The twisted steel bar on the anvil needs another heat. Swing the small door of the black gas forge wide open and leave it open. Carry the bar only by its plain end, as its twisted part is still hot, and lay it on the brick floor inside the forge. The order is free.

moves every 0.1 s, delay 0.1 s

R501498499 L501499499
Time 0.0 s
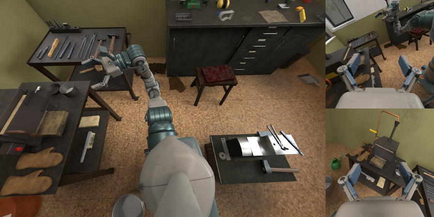C565 R423590326409515461459467585096e483659363 L402592200513515598591538482096e446643133 E401564

hold
hold
L502498499
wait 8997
E507499
E523497
E549494
E577490
E604486
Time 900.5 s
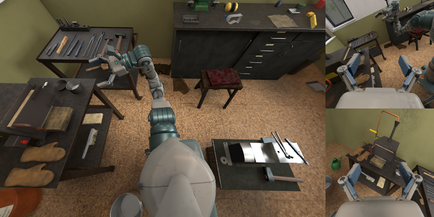C565 R431591332406515469466467588096e494659364 L400592209521515596589538474096e438644137 E406564

E628483
E647481
E660479
E667479
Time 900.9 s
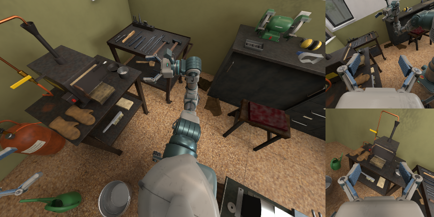C561 R490592352403515520514467593096e560660349 L401593260566515573565538434096e399645180 E436560

E667478
E661479
E649481
E631483
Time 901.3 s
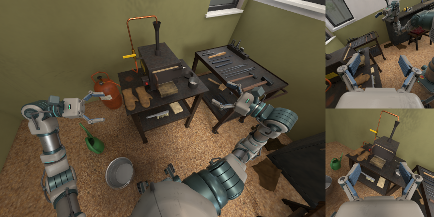C556 R573594327441515579573467560096e624662278 L447595318598515511504538408096e391647259 E478554

E608486
E580489
E550494
hold
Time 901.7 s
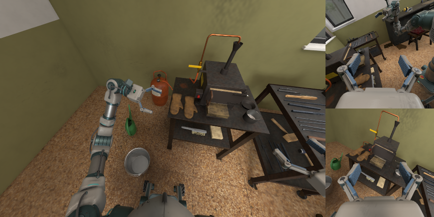C552 R612595278487515598593467517096e632664210 L497597332591515461458538417096e420648308 E507551

hold
hold
hold
hold
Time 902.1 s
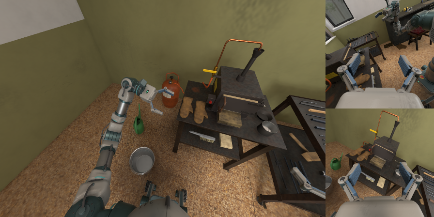C551 R616595268496515599594467509096e630664199 L506597332587515453451538421096e427648315 E512550

hold
hold
B500496500
B502488501
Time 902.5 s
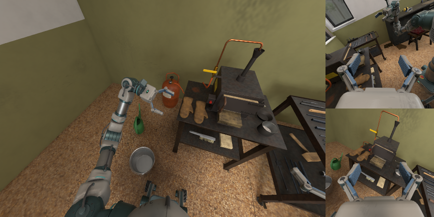C551 R616595268496515599594467509096e630664199 L506597332587515453451538421096e427648315 E512550

B503477502
B505466502
R508502497 B506456503
B507448503
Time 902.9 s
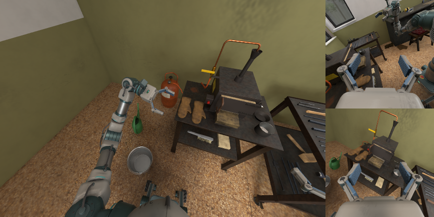C551 R618594268496515599594466509096e633664198 L508597332587515453451538421096e432648314 E512550

B508442504
B509439504
B509437504
B509436504
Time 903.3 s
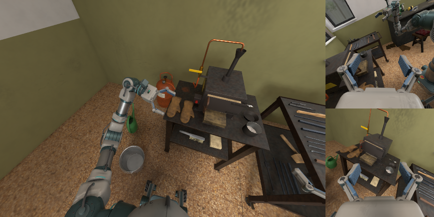C551 R618595268496515599594467509096e631665198 L508597332587516453451538421096e429648315 E512550

B508437504
B508440504
B508445504
B507452503
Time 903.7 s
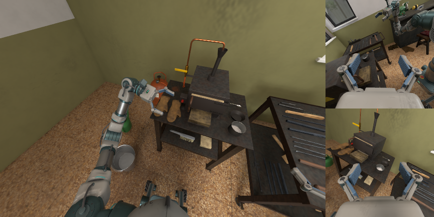C551 R616595268496515599594467509096e629664199 L506597332587516453451538421096e427648315 E512550

B505461502
B504471502
B503481501
hold
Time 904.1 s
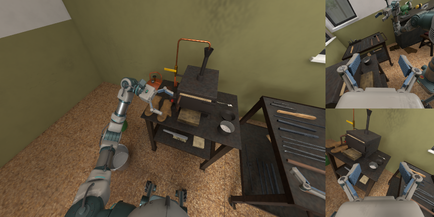C551 R614596269496515599594468509096e627663199 L504597332587516453451538421096e424649315 E512550

hold
hold
hold
hold
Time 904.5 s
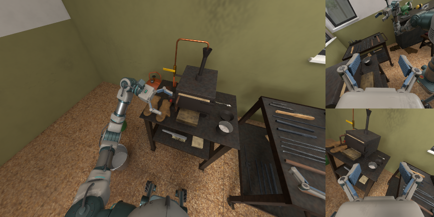C551 R614595269496515599594467509096e629663199 L504597332587515453451538421096e425649315 E512550

hold
R502500498e499503505 L502498498 B500500500
Re500503516
Re501504525
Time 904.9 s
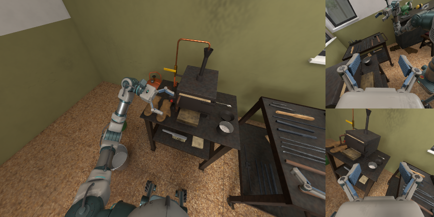C551 R616595268496515599594467509096e630664199 L506597332587515453451538421096e427648315 E512550

Re500503528
Re500502529
R499498499e499501530
Re498500531
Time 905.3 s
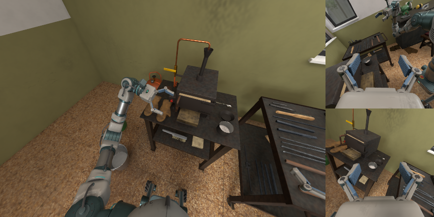C551 R616595268496515599594467509096e630665211 L506597332587515453451538421096e427648315 E512550

Re497499531
R498498499500500500460e497497531
R493498505497500500460e500492525 L490499503500498500500
R485499514492500500460e506485510 L479499509500495500500
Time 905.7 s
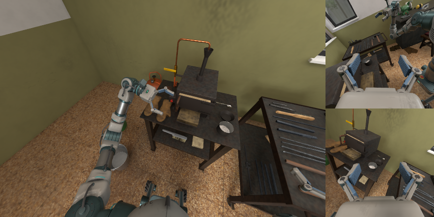C551 R616595268496515599594467509096e629665225 L506597332587515453451538421096e427648315 E512550

R475500523487500500464e514475494 L468499515500492500500
R467501530483500501500 L461498518500489500500
R467501531483500502500 L462498517500490500500
R471501527486499502500 L466498513500492500500
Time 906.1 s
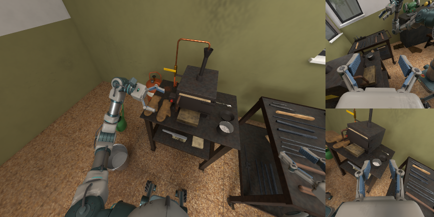C551 R606596278496533594594470515051e635652224 L494597338592516464461538416096e417649312 E512550

R474502524487499501500 L470499510500492500500
R477502521489499501500e509449481 L474499508501493500500
R482502516492500502500e502469507 L478498506501494500500
R484501516493500503500e498489536 L480499506500495500500
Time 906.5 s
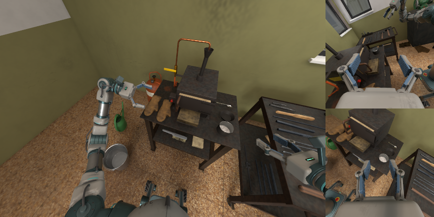C551 R596598290496552585595476520051e642628213 L481597343596516476471538412096e409649309 E512550

R483500517493500502500e494496551 L480499506500495500500
R480500520492501501500e491493553 L477499506500494500500
R473502526490502502500e483486559 L466498506500492500500
R466504533487503502500 L456498507500490500500
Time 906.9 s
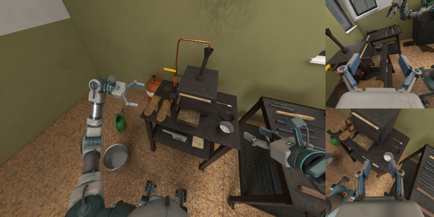C551 R588599298495562578596481521051e639623232 L472597346597516484479538410096e402649305 E512550

R462504537487504502500 L453499507500489500500
R462505537488506502500 L453500505500489500500
R463507535490507503500 L453499502500489500500
R464508535491507503500 L454498500500489500500
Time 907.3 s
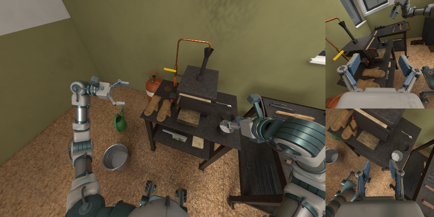C551 R573602314497577564598489518051e627616259 L452597349599515500494538408096e391649297 E512550

R465508536492508503500 L457498499500489500500
R466509536493509503500 L462498498500490500500e484500483
R466510536495509504500 L473498497500493500500
R466511536496510504500e466488523 L484498498500496501500
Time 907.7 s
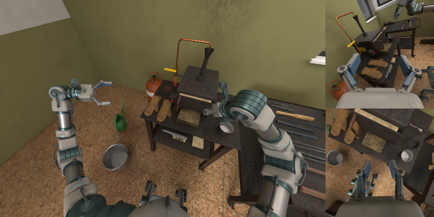C551 R557607330501585552600494507051e611612276 L433597349598515516510538408096e381649287 E512550

R466512536497511503500e470479516 L494498498500498501500
R467512535498512503500e469473513
R466513535499513503500e466473511 Le501501501
R467514535500513503500e461478512
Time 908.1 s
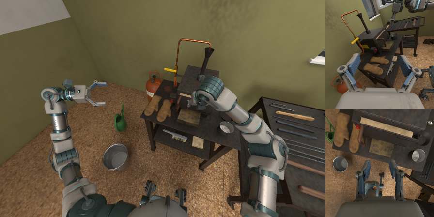C551 R542613347507589545599497490051e596603284 L429597349597515521513538408096e379648285 E512550

R469512534501513503500e456488514
R473510529501512503500 L501498499
R480509521502508502500
R489504513502505501500
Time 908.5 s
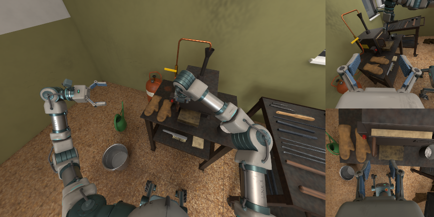C551 R528618361514590542596499470051e578596289 L429597349597515520513538408096e380648285 E512550

R497501505
R501499500
hold
hold
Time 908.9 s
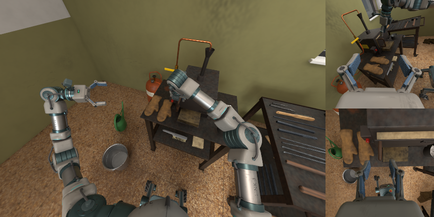C551 R525620365516589542594499466051e573596290 L429597349597515520513538408096e380648285 E512550

hold
hold
R501498498 L501497497
R501498497
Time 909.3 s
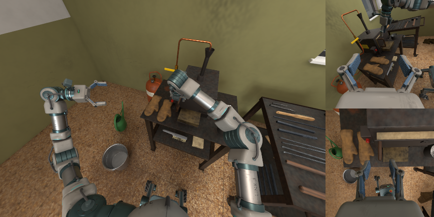C551 R525620365516589543594500466051e573597290 L429597349597515520513538408096e380648285 E512550

hold
R501498498
hold
R501498498500500501495
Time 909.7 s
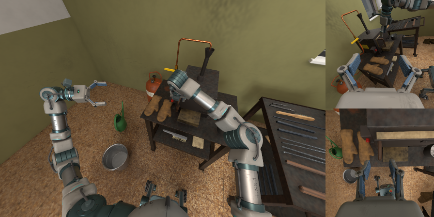C551 R525620364515589543594500466051e573596290 L429596348597515520513538408096e380648285 E512550

R502505500
R503515502
R504522505
R505524506
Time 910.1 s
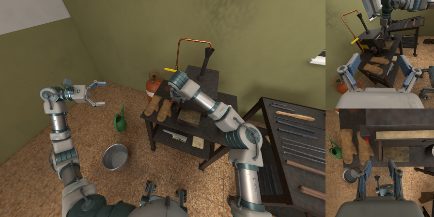C551 R525623365515589543594500466046e574598291 L429596348597515520513538408096e380648285 E512550

R505524506500501500500
R504521506
R503517506
R503513505
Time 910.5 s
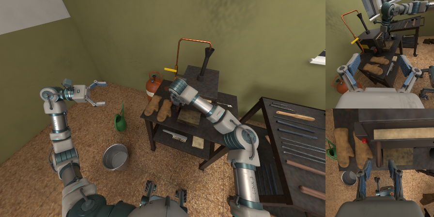C551 R527634368515589542594500465046e575604292 L429596348597515520513538408096e379648285 E512550

R503508503
hold
R501499499
R501498498501500500460 L501498498
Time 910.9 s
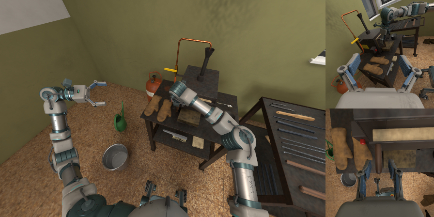C551 R528638370516589542594500465046e575607292 L429596348597515520513538408096e379648284 E512550

R501498498500500500460
R501498498500500500460
R500498499500500500470
R503498499
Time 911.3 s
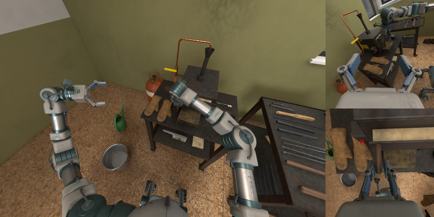C551 R527638370515589543594500466014e576607292 L429596348597515520513538408096e380648284 E512550

hold
hold
hold
R503498488500495500500
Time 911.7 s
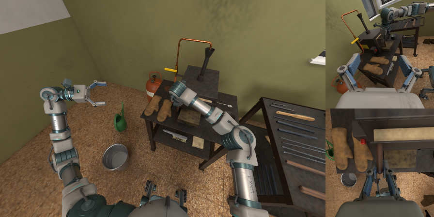C551 R528638370516589542594500465013e576607292 L429596348597515520513538408096e380648284 E512550

R503498477500490500500
R506499468500485500500
R508499462500483500500
R511499460500482500500
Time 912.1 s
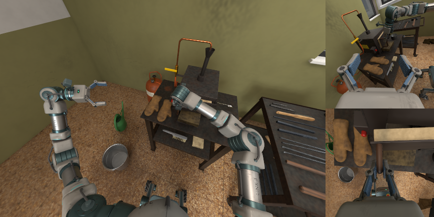C551 R528638362509589545598500479013e585608290 L430596348597515520513538408096e380648284 E512550

R514499460499482500500
R517500461499482499500
R520500463499482499500
R523500464499482499500
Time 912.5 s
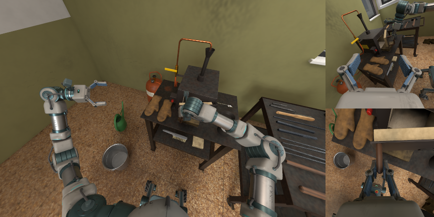C551 R532638345496589546600501508013e602611283 L430596348597515520513538408096e380648285 E512550

R525500466499482499500
R527501468499482499500
R529501470499482499500
R531501472500482499500
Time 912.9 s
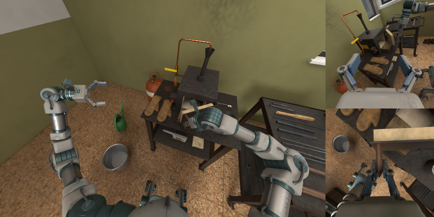C551 R540638331482589543593501536013e617615272 L430596348597515520513538408096e380648285 E512550

R533501474500482499500
R534501477500482498500
R535502479500482498500
R537502482500482499500
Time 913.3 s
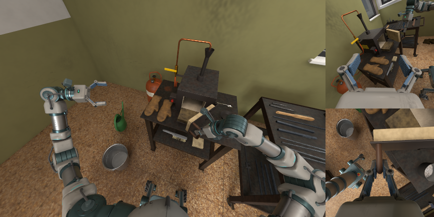C551 R553638319471589536579501561013e630619257 L429596349597515520513538408096e380648286 E512550

R538502484500482499500
R539502487500482499500
R539502489500481499500e510502474
R540502492500481499500
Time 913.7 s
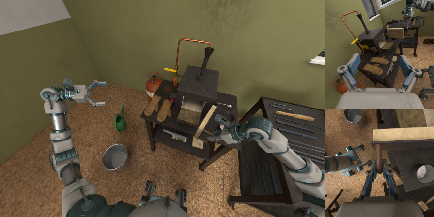C551 R568638311462589526558501581013e637622242 L429596349597515520513538408096e379648286 E512550

R540502495500482499500
R540502498500482499500
R540501500500482499500
R538501503500483500500
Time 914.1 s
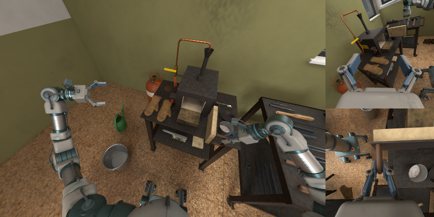C551 R585638308456589514532501595013e639623235 L429597349597515520513538408096e379648286 E512550

R535501505500484500500
R526501505500488499500
R517501504500493499500
R508501502500497499500
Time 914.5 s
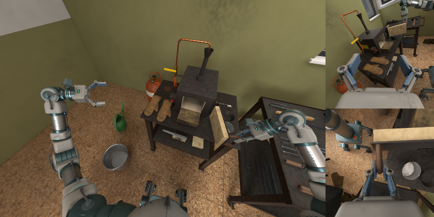C551 R599638309454589503508500600013e638623236 L429597349597515520513538408096e379648286 E512550

hold
hold
R500501500500501499537
hold
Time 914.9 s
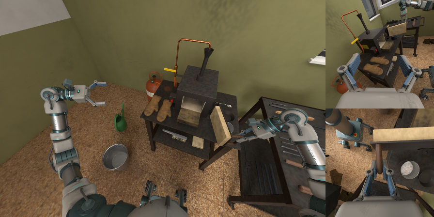C551 R601638310454589502505500600013e638623237 L429597349597515520513538408096e379648286 E512550

hold
hold
hold
hold
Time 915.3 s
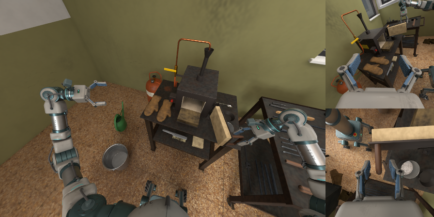C551 R601639310455589502506500600050e638623237 L429597349597515520513538408096e379648285 E512550

R501497499
R506486499
R511473498
R516463498e497483508
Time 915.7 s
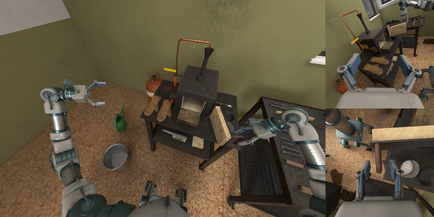C551 R602637310455589502506500600050e638622237 L429597349597515520513538408096e379648285 E512550

R518460498e496476509
R515467498e496479507
R509477497e497483504
R504489498e499490502
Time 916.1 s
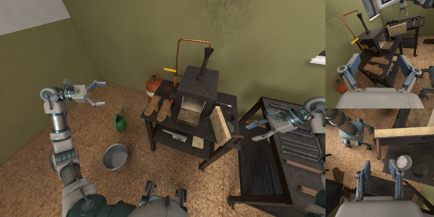C551 R609621310454589503506500600050e637614240 L429596349597515520513538408096e379648285 E512550

R501496499e498497503
Re499501503
hold
hold
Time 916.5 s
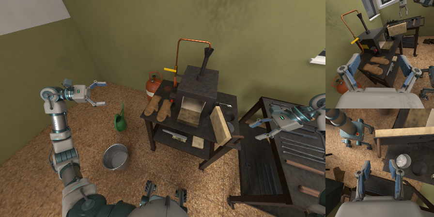C551 R610619309454589502506500600050e636611239 L429597349597515520513538408096e379648285 E512550

hold
hold
hold
hold
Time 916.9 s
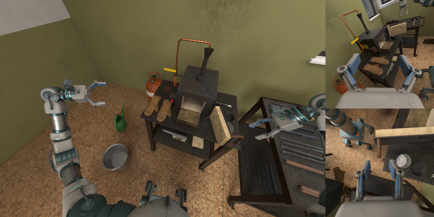C551 R610619309454589502506500600050e637611240 L429597349597515520513538408096e379648285 E512550

hold
R500499499 B496496498
B488488495
B480479492
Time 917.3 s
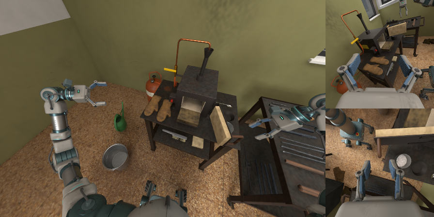C551 R611619309455589502506500600050e637611239 L429597349597515520513538408096e379648284 E512550

B472472490
B465465487
B460460484
B457457483
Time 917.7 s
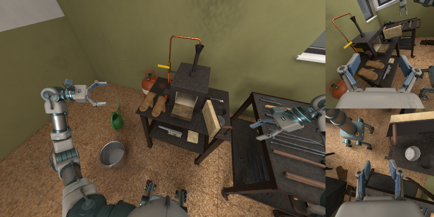C551 R612619309455589502506500600050e639612238 L431597348597515520513538408096e381648284 E512550

B455456483
B454456482
B455457482
B459460484
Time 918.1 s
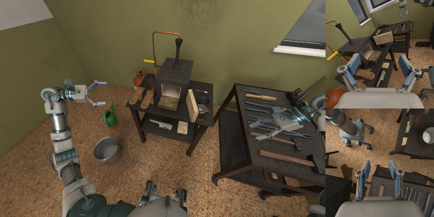C551 R611619309454589502506500600050e637612239 L429596349597516520513538408096e379648285 E512550

B463464486
B469470488
B477477490
B485484493
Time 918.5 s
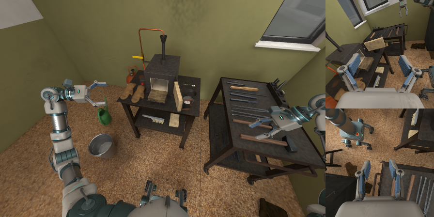C551 R610619310454589503506500600050e635612241 L428596349597516520513538408096e377648286 E512550

B493493497
hold
hold
hold
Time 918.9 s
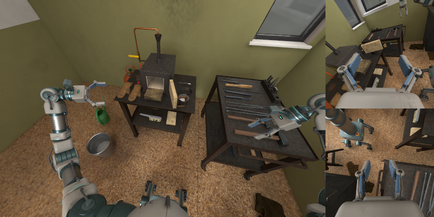C551 R609619310454589503506500600050e634611241 L427596350597516520513538408096e376648286 E512550

hold
hold
hold
hold
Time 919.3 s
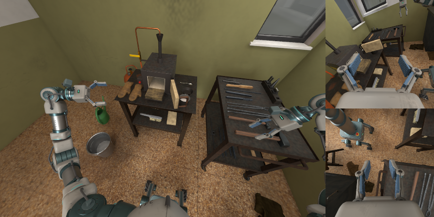C551 R610619310454589502506500600050e637612240 L429597349597515520513538408096e379648285 E512550

hold
hold
hold
B498500500
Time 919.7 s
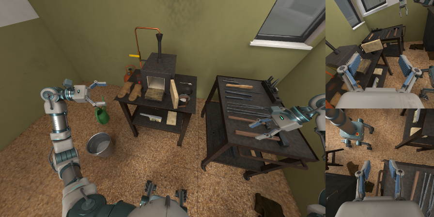C551 R610619310454589502506500600050e636612240 L429597349597516520513538408096e379648285 E512550

B494500500
B489500500
B484500500
B480500500
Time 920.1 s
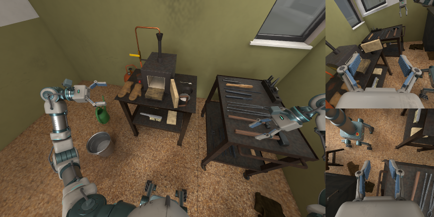C551 R610619309454589502506500600050e636611239 L429597349597516520513538408096e378648285 E512550

B475500500
B470500500
B466500500
B462500499
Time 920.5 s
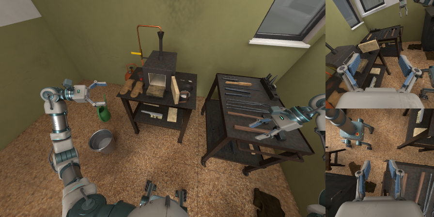C551 R610619309454589502506500600050e636611239 L429597349597516520513538408096e378648284 E512550

B457500499
B453500500
B449500500
B446500500
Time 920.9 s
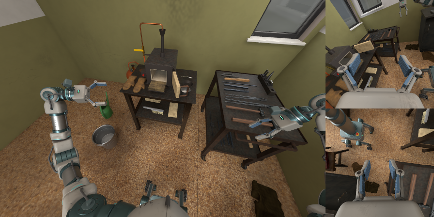C551 R610619309454589502506500600050e636611239 L429597349597516520513538408096e378648285 E512550

B443500500
B440500500
B437500500
B435500499
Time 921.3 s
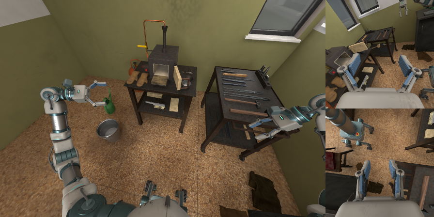C551 R610619309454589502506500600050e636611239 L429597349597516520513538408096e378648285 E512550

B433500499
B431500500
B429500500
B427500500
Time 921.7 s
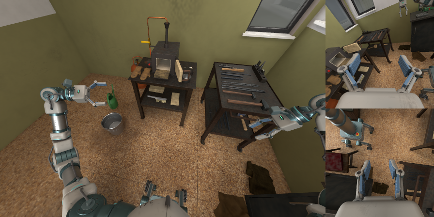C551 R610619309454589502506500600050e636611240 L429597349597515520513538408096e379648285 E512550

B427500500
B426500499
B426500499
B426500500
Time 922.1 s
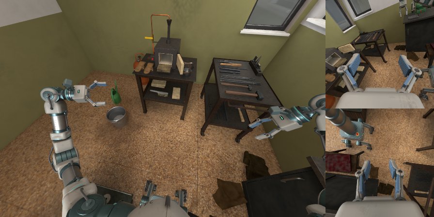C551 R610619309454589502506500600050e637612240 L429597349597515520513538408096e379648285 E512550

B427500500
B427500500
B428500499
B430500499
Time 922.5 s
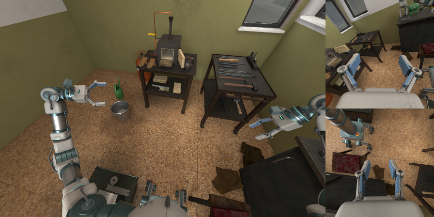C551 R610619310454589502506500600050e636612240 L429597349597515520513538408096e379648285 E512550

B432500500
B433500500
B435500500
B438500500
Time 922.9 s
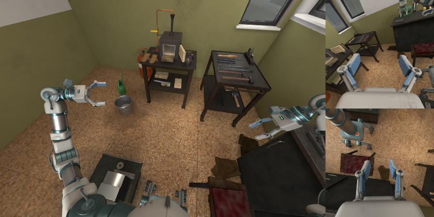C551 R610619310454589502506500600050e636612240 L429597349597515520513538408096e379648285 E512550

B441500500
B444500499
B448500499
B451500500
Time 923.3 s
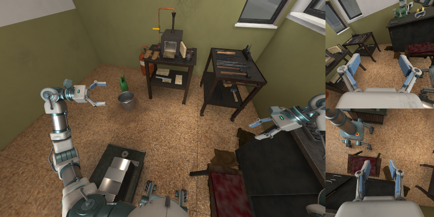C551 R610619310454589503506500600050e637612240 L429597349597515520513538408096e379648286 E512550

B455500500
B459500500
B463500500
B467500500
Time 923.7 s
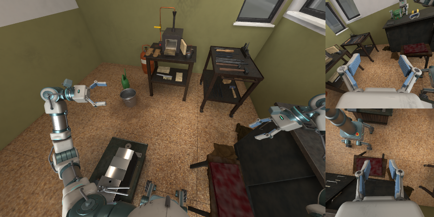C551 R610619310454589503506500600050e637612240 L429597349597515520513538408096e379648286 E512550

B472500500
B476500500
B481500500
B486500500
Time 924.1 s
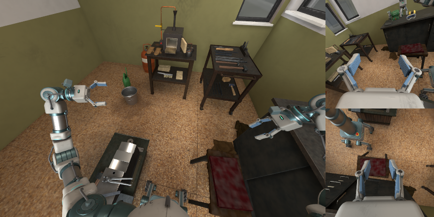C551 R610619310454589503506500600050e637612240 L429597349597515520513538408096e379648286 E512550

B491500500
B496500500
hold
hold
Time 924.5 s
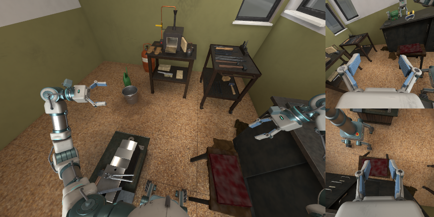C551 R610619310454589503506500600050e637612240 L429597349597515520513538408096e379648286 E512550

hold
hold
R488505495500500501495
R476513492500499503500
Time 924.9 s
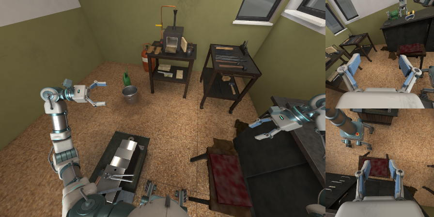C551 R610619310454589502506500600050e637612240 L429597349597515520513538408096e379648285 E512550

R465519488500498504500
R458521486500498505500
R455523485500499505500
R454523485499499505500
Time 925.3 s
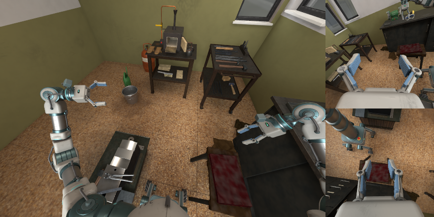C551 R596627306450587501504500600045e638616235 L429597349597516520513538408096e379648285 E512550

R453524486499498506500
R453524486500498506500e501509498
R454524485500498506500e500507500
R455523485500498506500
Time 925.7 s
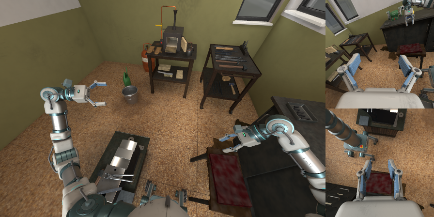C551 R575638300444583500501501600045e639620233 L429597349597516520513538408096e379648285 E512550

R454523485500498506500
R454524485500498506500
R454524485500498506500
R454523485500499506500
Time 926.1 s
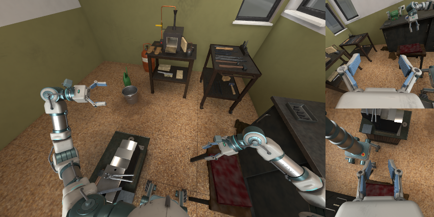C551 R555649294438579498498502600045e639625236 L429597349597515520513538408096e379648285 E512550

R454523486500499506500
R454523486500498506500e489514523
R454524486500498505500e488514525
R455523485500499505500
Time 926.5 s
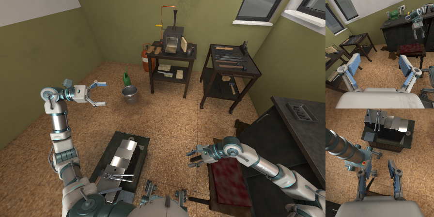C551 R535660288432573495496502600045e635631244 L429597349597516520513538408096e379648285 E512550

R455523485500499506500
R454523486500498506500
R454523486500498506500
R454523486500499505500
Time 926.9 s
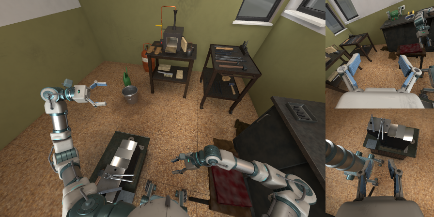C551 R514671283427568493493502600045e627640256 L429597349597515520513538408096e379648285 E512550

R455523486500499505500e470527525
R455522486501499506500e468528522
R455522486501499506500
R454523486500499505500
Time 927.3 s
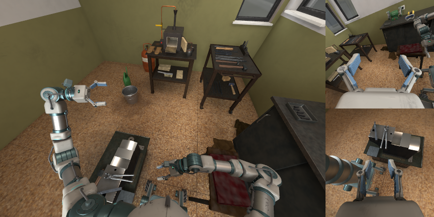C551 R494682277423563491490502599045e614652267 L429597349597515520513538408096e379648285 E512550

R454523486500499505500
R454523486500499506500
R454523487500499506500
R454523487500499505500e459529500
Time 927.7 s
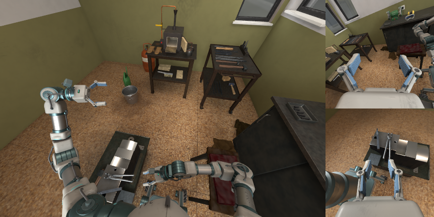C551 R474693271418556488487502599045e598667271 L429597349597516520513538408096e379648285 E512550

R454522487501499505500e459526498
R455523486501499505500e459526495
R455524486500499505500e458524493
R454523487500499505500e458520492
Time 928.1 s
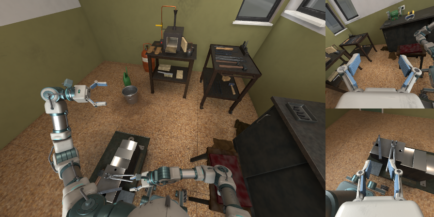C551 R454704265415550486485501599045e580679270 L429597349597515520513538408096e380648285 E512550

R456521487500499505500e459516492
R461519488500499505500e463512493
R471515491e471508495
R481509494501500502500
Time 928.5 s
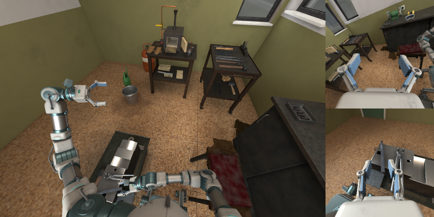C551 R435714260412544484482501598045e563686267 L430597349597515520513538408096e380648285 E512550

R491504497
R498500498
hold
hold
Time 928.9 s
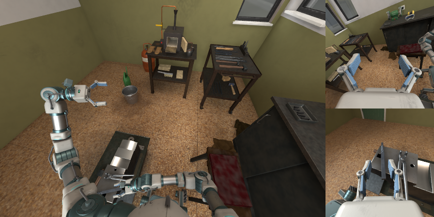C551 R430717258411542484482500598045e558688265 L430597349597515520513538408096e380648285 E512550

hold
hold
hold
R501498499
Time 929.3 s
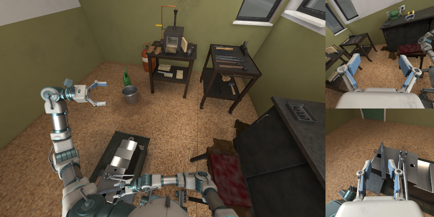C551 R430717258411543484482500598045e558688265 L430597349597515520513538408096e380648285 E512550

hold
hold
R496508501500500500488
R490518502
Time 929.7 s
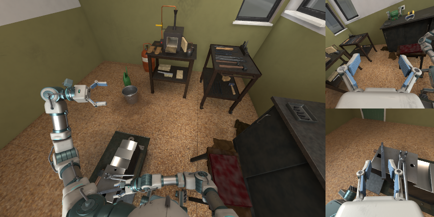C551 R430717258411543484482500598045e558688265 L430597349597515520513538408096e380648285 E512550

R488523503
R488524503
R490522502500501500500
R492518500e484494504
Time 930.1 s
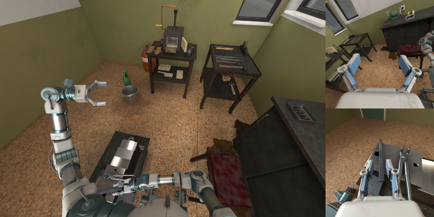C551 R425727260411542484482500598033e552687266 L430597349597515520513538408096e380648285 E512550

R493515499e485493505
R494513500e487498500
R495511499e489503495
R496509498e491503494
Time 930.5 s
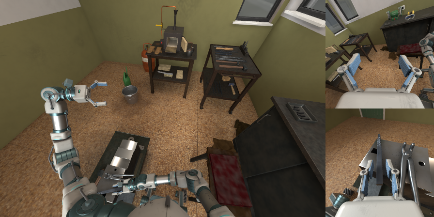C551 R421735260411542485483500599033e546686267 L430597349597515520513538408096e380648285 E512550

R498505498
R500504497500500499490
R500504497500500499490
R500504497500500499490
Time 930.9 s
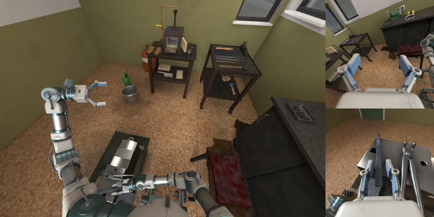C551 R420736261410541485483499599033e544687266 L430597349597516520513538408096e379648286 E512550

R500504497500500498490
R501504497500499498490
R501504498500500499491
R501504498500500499492
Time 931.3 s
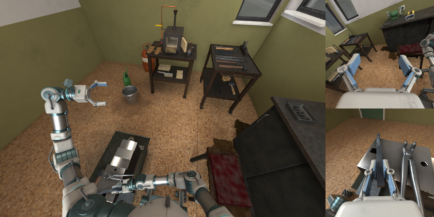C551 R419736260410541485483499599016e543686266 L429597349597515520513538408096e379648286 E512550

R501504498500500498492
R501504498500500498492
hold
hold
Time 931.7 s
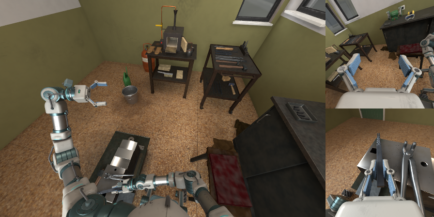C551 R420736260410541485483499599016e543686266 L429597349597515520513538408096e380648285 E512550

Re496496504
R501505497e492485515
R501505496e487476521
R502506496e485474521
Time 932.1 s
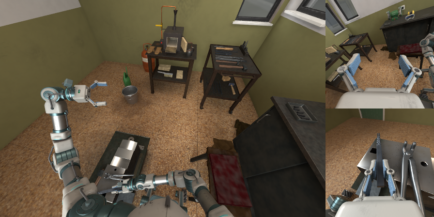C551 R419736261410541485484499599016e542684269 L429597349597516520513538408096e379648286 E512550

Re484476518
R502507495499499497500e481473517
R503502495e477464522
R503490494e482462521
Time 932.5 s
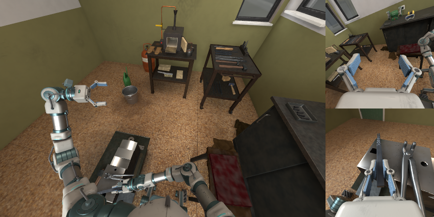C551 R419736261409540485484499599016e537675276 L429597349597516520513538408096e379648286 E512550

R504475495e488461521
R503460498e495459521
R506455503e505464518
R510456513500501501500e513469516
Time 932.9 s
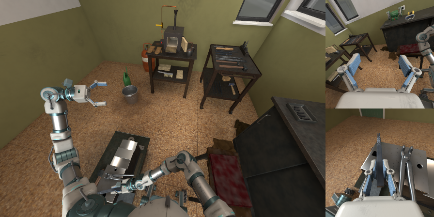C551 R421727261411543486484500599016e532655285 L430597349597515520513538408096e381648285 E512550

R514462524500503501500e521476514
R518470534499504502500e530488511
R521476541499504502500
R522480543500505502500
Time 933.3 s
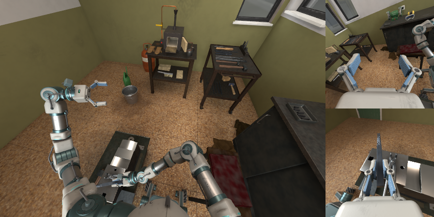C551 R427712271411544489488500599016e540642292 L430597349597515520513538408096e381648285 E512550

R522482544501505502500
R522482544500505501500
R523483544500506501500
R522482543501506501500
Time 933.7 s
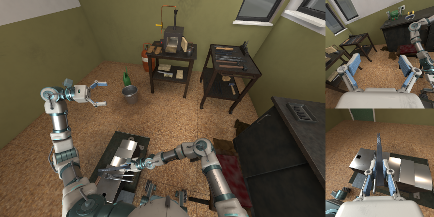C551 R436705291410543495495500600016e555641294 L430597349597515520513538408096e380648285 E512550

R523482543501506501500
R524482542500506501500
R526482541500508501500
R528481539500510501500
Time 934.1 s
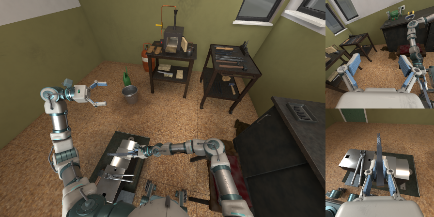C551 R447698311410543503504500600016e567641293 L430597349597515520513538408096e380648285 E512550

R530480538500511501500
R533480535500512501500
R535480532501515501500
R536480527501517501500
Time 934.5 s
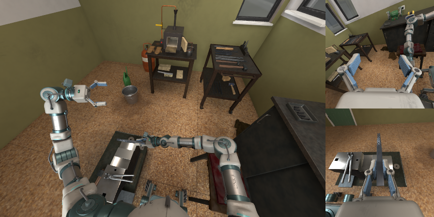C551 R460691328412543518520500598016e577633293 L430597348597515520513538408096e380648285 E512550

R536481522500517500500
R535482516499517500500
R534483511500517500500
R533484507500518500500
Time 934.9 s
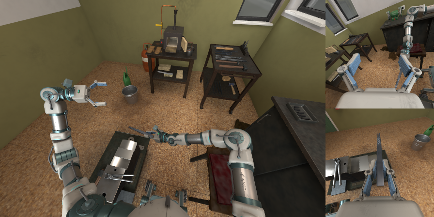C551 R476682339419542541545500589016e581612292 L429597348597515520513538408096e380648285 E512550

R532485504500518500500
R531486501500517500500
R531486499500517500500
R531486498500518500500
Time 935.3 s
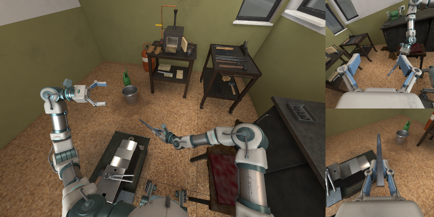C551 R490676342433542561568500574016e580596289 L429597348597515520513538408096e380648285 E512550

R531486498501518500500
R530486498501518500500
R530486499501518500500e506490494
R530486499501517500500e515500495
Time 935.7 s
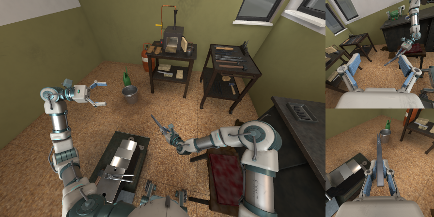C551 R504670341453542577585500552016e579585285 L429597349597515520513538408096e380648285 E512550

R530485498501517500500e521507496
R530485498501518500500e522510497
R530485498501517501500e521514497
R530486498501517501500e521515497
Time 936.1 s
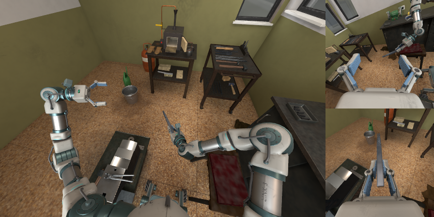C551 R517665341476542587596500527016e588586282 L429597349597515520513538408096e380648285 E512550

R531486498501518500500e513507497
R531486498501518500500
R530485498501517500500
R530485498501517500500
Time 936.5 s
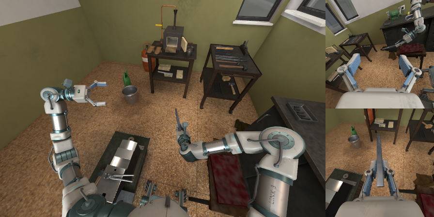C551 R531659341500542591600500500016e594588280 L429597349597515520513538408096e379648285 E512550

R530485498501518500500
R529487497501517499500
R525488497501514499500
R518490498501511500500
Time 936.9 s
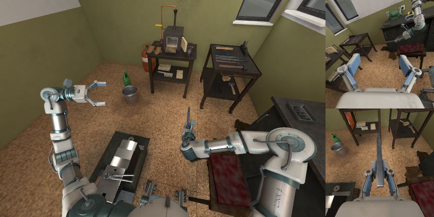C551 R544654340524543587596500474016e596585278 L429597349597515520513538408096e379648285 E512550

R511493499501507500500
R505496499
hold
hold
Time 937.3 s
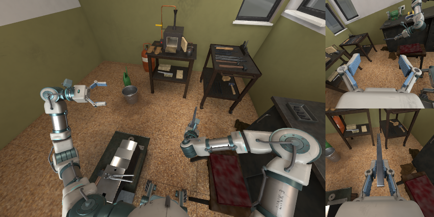C551 R549652340533542584593500463016e596584277 L429597349597515520513538408096e379648285 E512550

R501487498
R501475498
R500463498
R500456499e501477483
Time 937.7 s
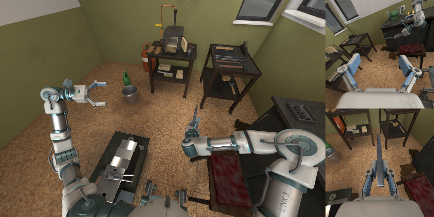C551 R549647339533543584593500463016e597581274 L429597349597515520513538408096e379648285 E512550

R501452499
R500452499
R501455498502500499500
R501461499
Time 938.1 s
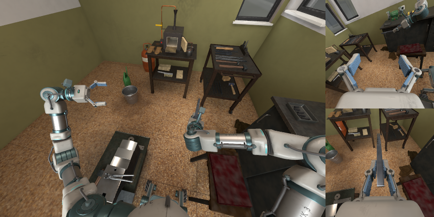C551 R549627340533543584593500463016e599572266 L429597349597515520513538408096e379648285 E512550

R500470499
R500480499
R501489499
hold
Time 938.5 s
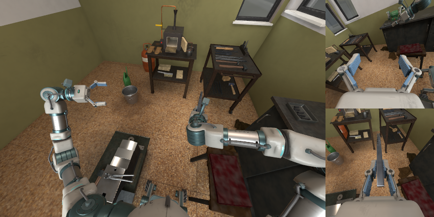C551 R549615340533542584593500463016e600567261 L429597349597515520513538408096e379648285 E512550

hold
hold
hold
hold
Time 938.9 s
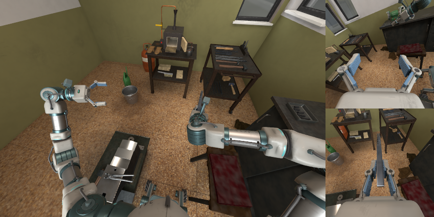C551 R549614340533542584593500463016e600567260 L429597349597515520513538408096e379648285 E512550

B502500500
B506500500
B512500500
B517500500
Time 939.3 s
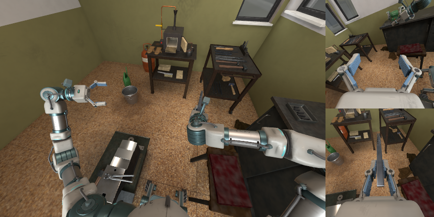C551 R549614340533542584593500463016e600567261 L429597349597515520513538408096e379648286 E512550

B521500500
B525500500
L501498498 B530500501
B535500501
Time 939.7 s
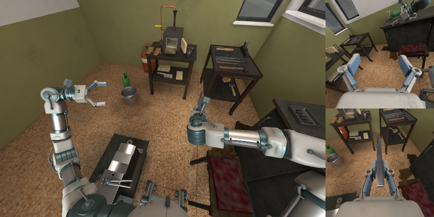C551 R549614340533542584593500463016e600567261 L429597349597515520513538408096e379648285 E512550

B539500500
B543500500
B547500500
B550500500
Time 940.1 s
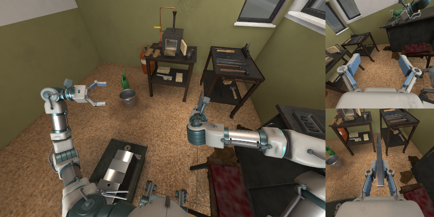C551 R549614340533542584593500463016e600567261 L429597349597515520513538408096e379648285 E512550

B553500501
B557500501
B560500500
B563500500
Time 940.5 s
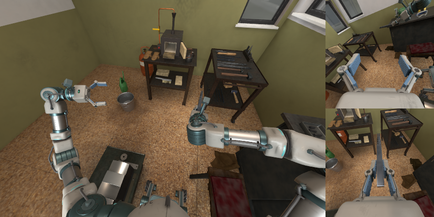C551 R549614340533542584593500463016e600567261 L429597349597515520513538408096e379648285 E512550

B565500500
B567500501
B569500501
B571500500
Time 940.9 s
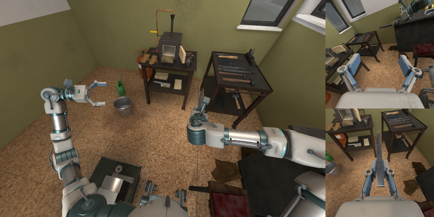C551 R549614340533542584593500463016e600567260 L429597349597515520513538408096e379648285 E512550

B572500500
B573500501
B574500501
B574499500
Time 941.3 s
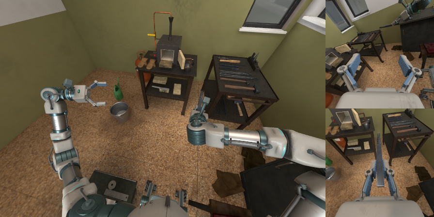C551 R549614340533542584593500463016e600567260 L429597349597515520513538408096e379648285 E512550

B574499500
B574500501
B573500501
B572500500
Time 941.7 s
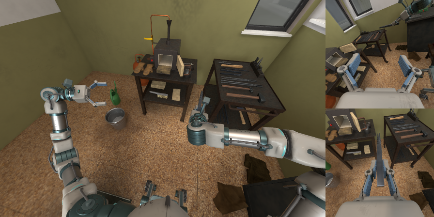C551 R549614340533542584593500463016e600567260 L429597349597516520513538408096e379648285 E512550

B571500500
B570500501
B568500501
B565500500
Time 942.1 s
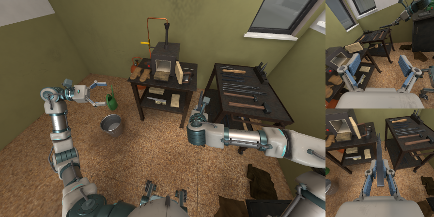C551 R549614340533542584593500463016e600567260 L429597349597515520513538408096e379648285 E512550

B563500500
B561500500
B558500501
B554500501
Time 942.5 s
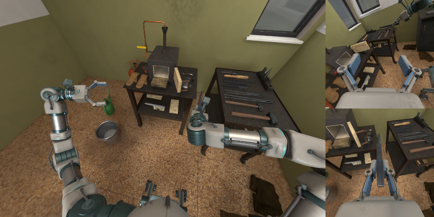C551 R549614340533542584593500463016e600567260 L429597349597515520513538408096e379648285 E512550

B551500500
B548500500
B544500500
B539500500
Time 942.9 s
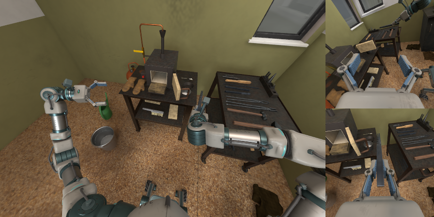C551 R549614340533542584593500463016e600567260 L429597349597515520513538408096e379648285 E512550

B535500500
B532500500
B527500501
B522500501
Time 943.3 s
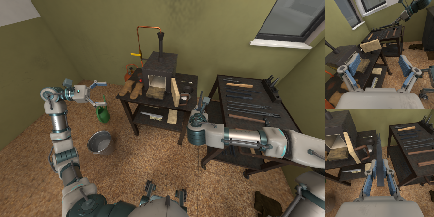C551 R549614340533542584593500463016e600567260 L429597349597515520513538408096e379648285 E512550

B518500500
B513500500
B508500500
hold
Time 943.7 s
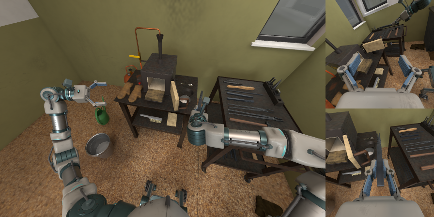C551 R549614339533542584593500463016e600567260 L429597348597515520513538408096e379648284 E512550

B503505502
B509513506
B516523510
B521533514
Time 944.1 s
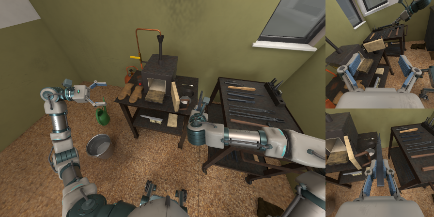C551 R548614340533542585593501463016e598567262 L428596349597516520513538409096e377648287 E512550

B527542517
B531547520
B533551522
B535552523
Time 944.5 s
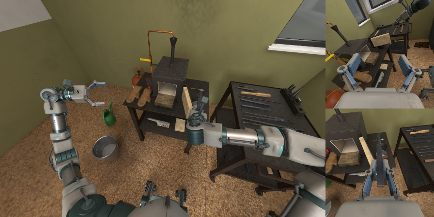C551 R547614340533542584593500464016e596567262 L427597349597516520513538408096e377648285 E512550

B535552522
B533549522
B530545520
B526539517
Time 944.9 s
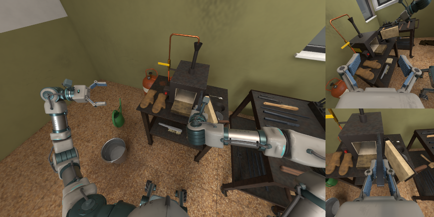C551 R549614340533542584593500463016e600567260 L429597349597515520513538408096e379648284 E512550

B521532514
B515523510
B509513506
hold
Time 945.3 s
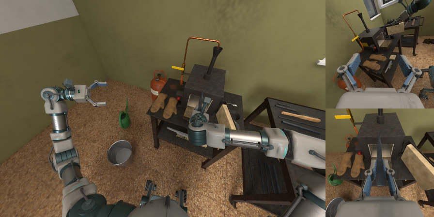C551 R551614339533542584593500463016e604567258 L431597348597515520513538408096e382648284 E512550

hold
hold
hold
hold
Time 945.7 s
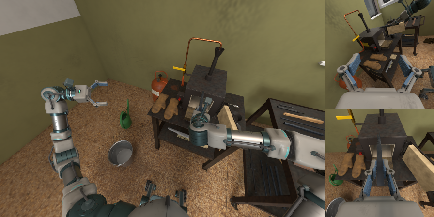C551 R551614339533542584593501463016e602567260 L431596348597516520513538408096e380648285 E512550

hold
hold
hold
hold
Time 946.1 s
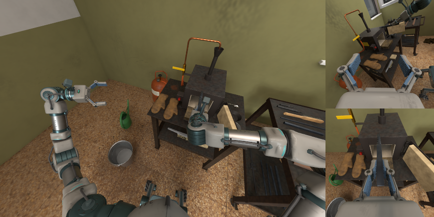C551 R549614340533542584593500463016e600567260 L429597349597515520513538408096e379648285 E512550

hold
R502511497
R502526496 L501498498
R502539496
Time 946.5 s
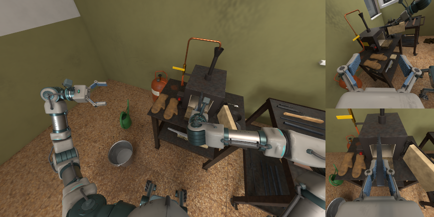C551 R550616340533542584593500463016e601568261 L429597349597515520513538408096e379648285 E512550

R503546497500501500500
R504549498e493523524
R505548501500500501500e494524522
R508543510
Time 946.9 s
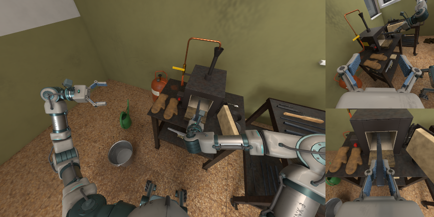C551 R550637339534542584593500463016e599576270 L429597349597516520513538408096e379648285 E512550

R511537519
R513527527
R515517532
R516509536e504521507
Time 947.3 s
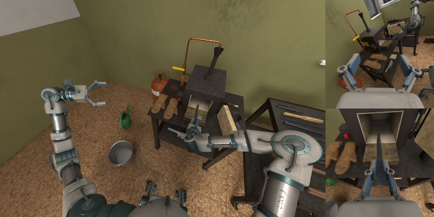C551 R555654348534542584593500463016e599587277 L429597349597516520513538408096e379648285 E512550

R516503538e506523506
R517501539
R517500539
R516499537
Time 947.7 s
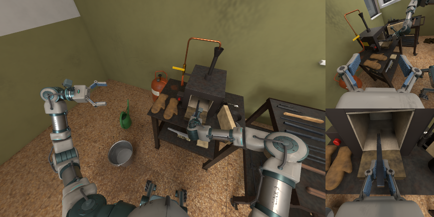C551 R562659364534543584593500462016e601595279 L429597349597516520513538408096e379648285 E512550

R515499536
R515499536
R515499535
R513499532e492519509
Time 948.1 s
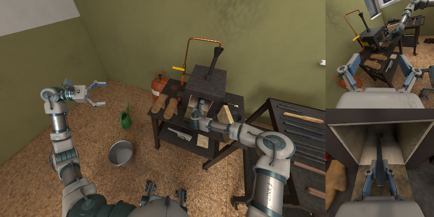C551 R569661381534543584593499463016e598601282 L429597349597516520513538408096e379648285 E512550

R511500526e493522509
R509503517e493516507
R505504509502500500500
R502506504
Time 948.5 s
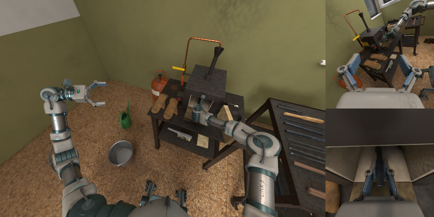C551 R574664393534543584593499462016e595607285 L429597348597516520513538408096e379648284 E512550

R502505503
R501503500
hold
hold
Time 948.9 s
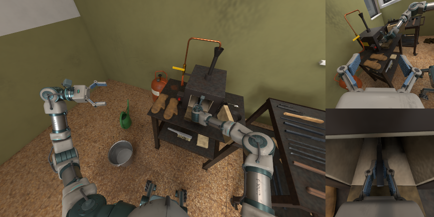C551 R574666395534541585593500462016e595610287 L429597348597515520513538408096e379648285 E512550

R501502499499500501524
hold
hold
hold
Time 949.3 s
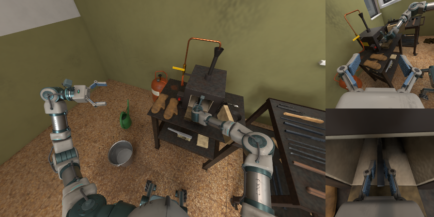C551 R574666396534541585593500463028e595610287 L429597349597515520513538408096e380648285 E512550

R503500497
R500493492
R497485485
R495479481
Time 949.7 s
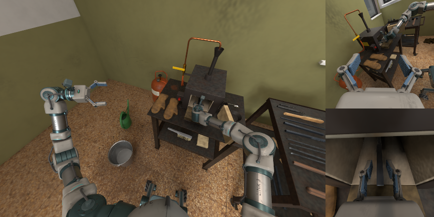C551 R574665394534542584593500463039e595609286 L429597348597515520513538408096e379648285 E512550

R493480477
R489482470
R486484463
R485485458e507484491
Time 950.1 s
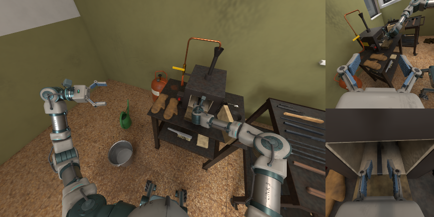C551 R570658384534542584593500463040e600603282 L429597348597515520513538408096e379648285 E512550

R484486456e504484492
R483486456
R484488457
R486486460
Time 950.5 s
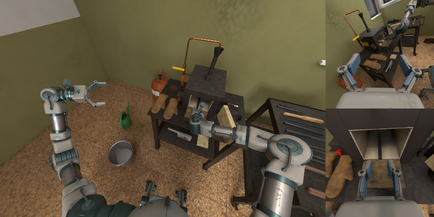C551 R562652366534542585593500463040e604596277 L429596348597515520513538408096e379648285 E512550

R487489462
R490491471
R494494482
R497497491
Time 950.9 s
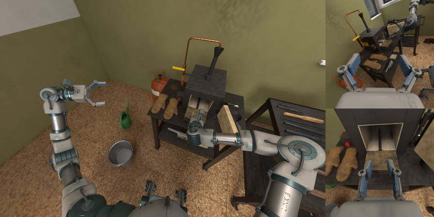C551 R556647351533542585593501463040e605591275 L429596348597515520513538408096e379648285 E512550

R500498496
hold
hold
hold
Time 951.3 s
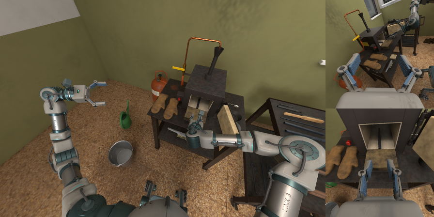C551 R556647349534542584593500463040e605591274 L429596348597515520513538408096e379648285 E512550

hold
hold
hold
hold
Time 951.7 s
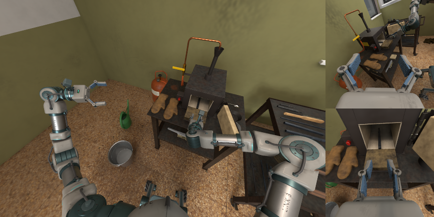C551 R556647349534542584593500462040e605591274 L429596348597515520513538408096e379648285 E512550

hold
hold
hold
hold
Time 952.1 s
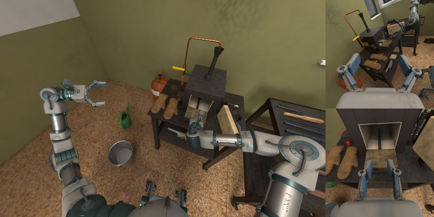C551 R556647349534542584593500462040e605591274 L429596348597515520513538408096e379648285 E512550

hold
hold
hold
hold
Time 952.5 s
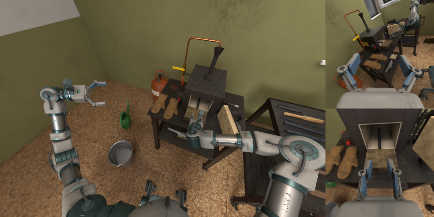C551 R556647349534542584593500462040e605591274 L429596348597515520513538408096e379648285 E512550

done
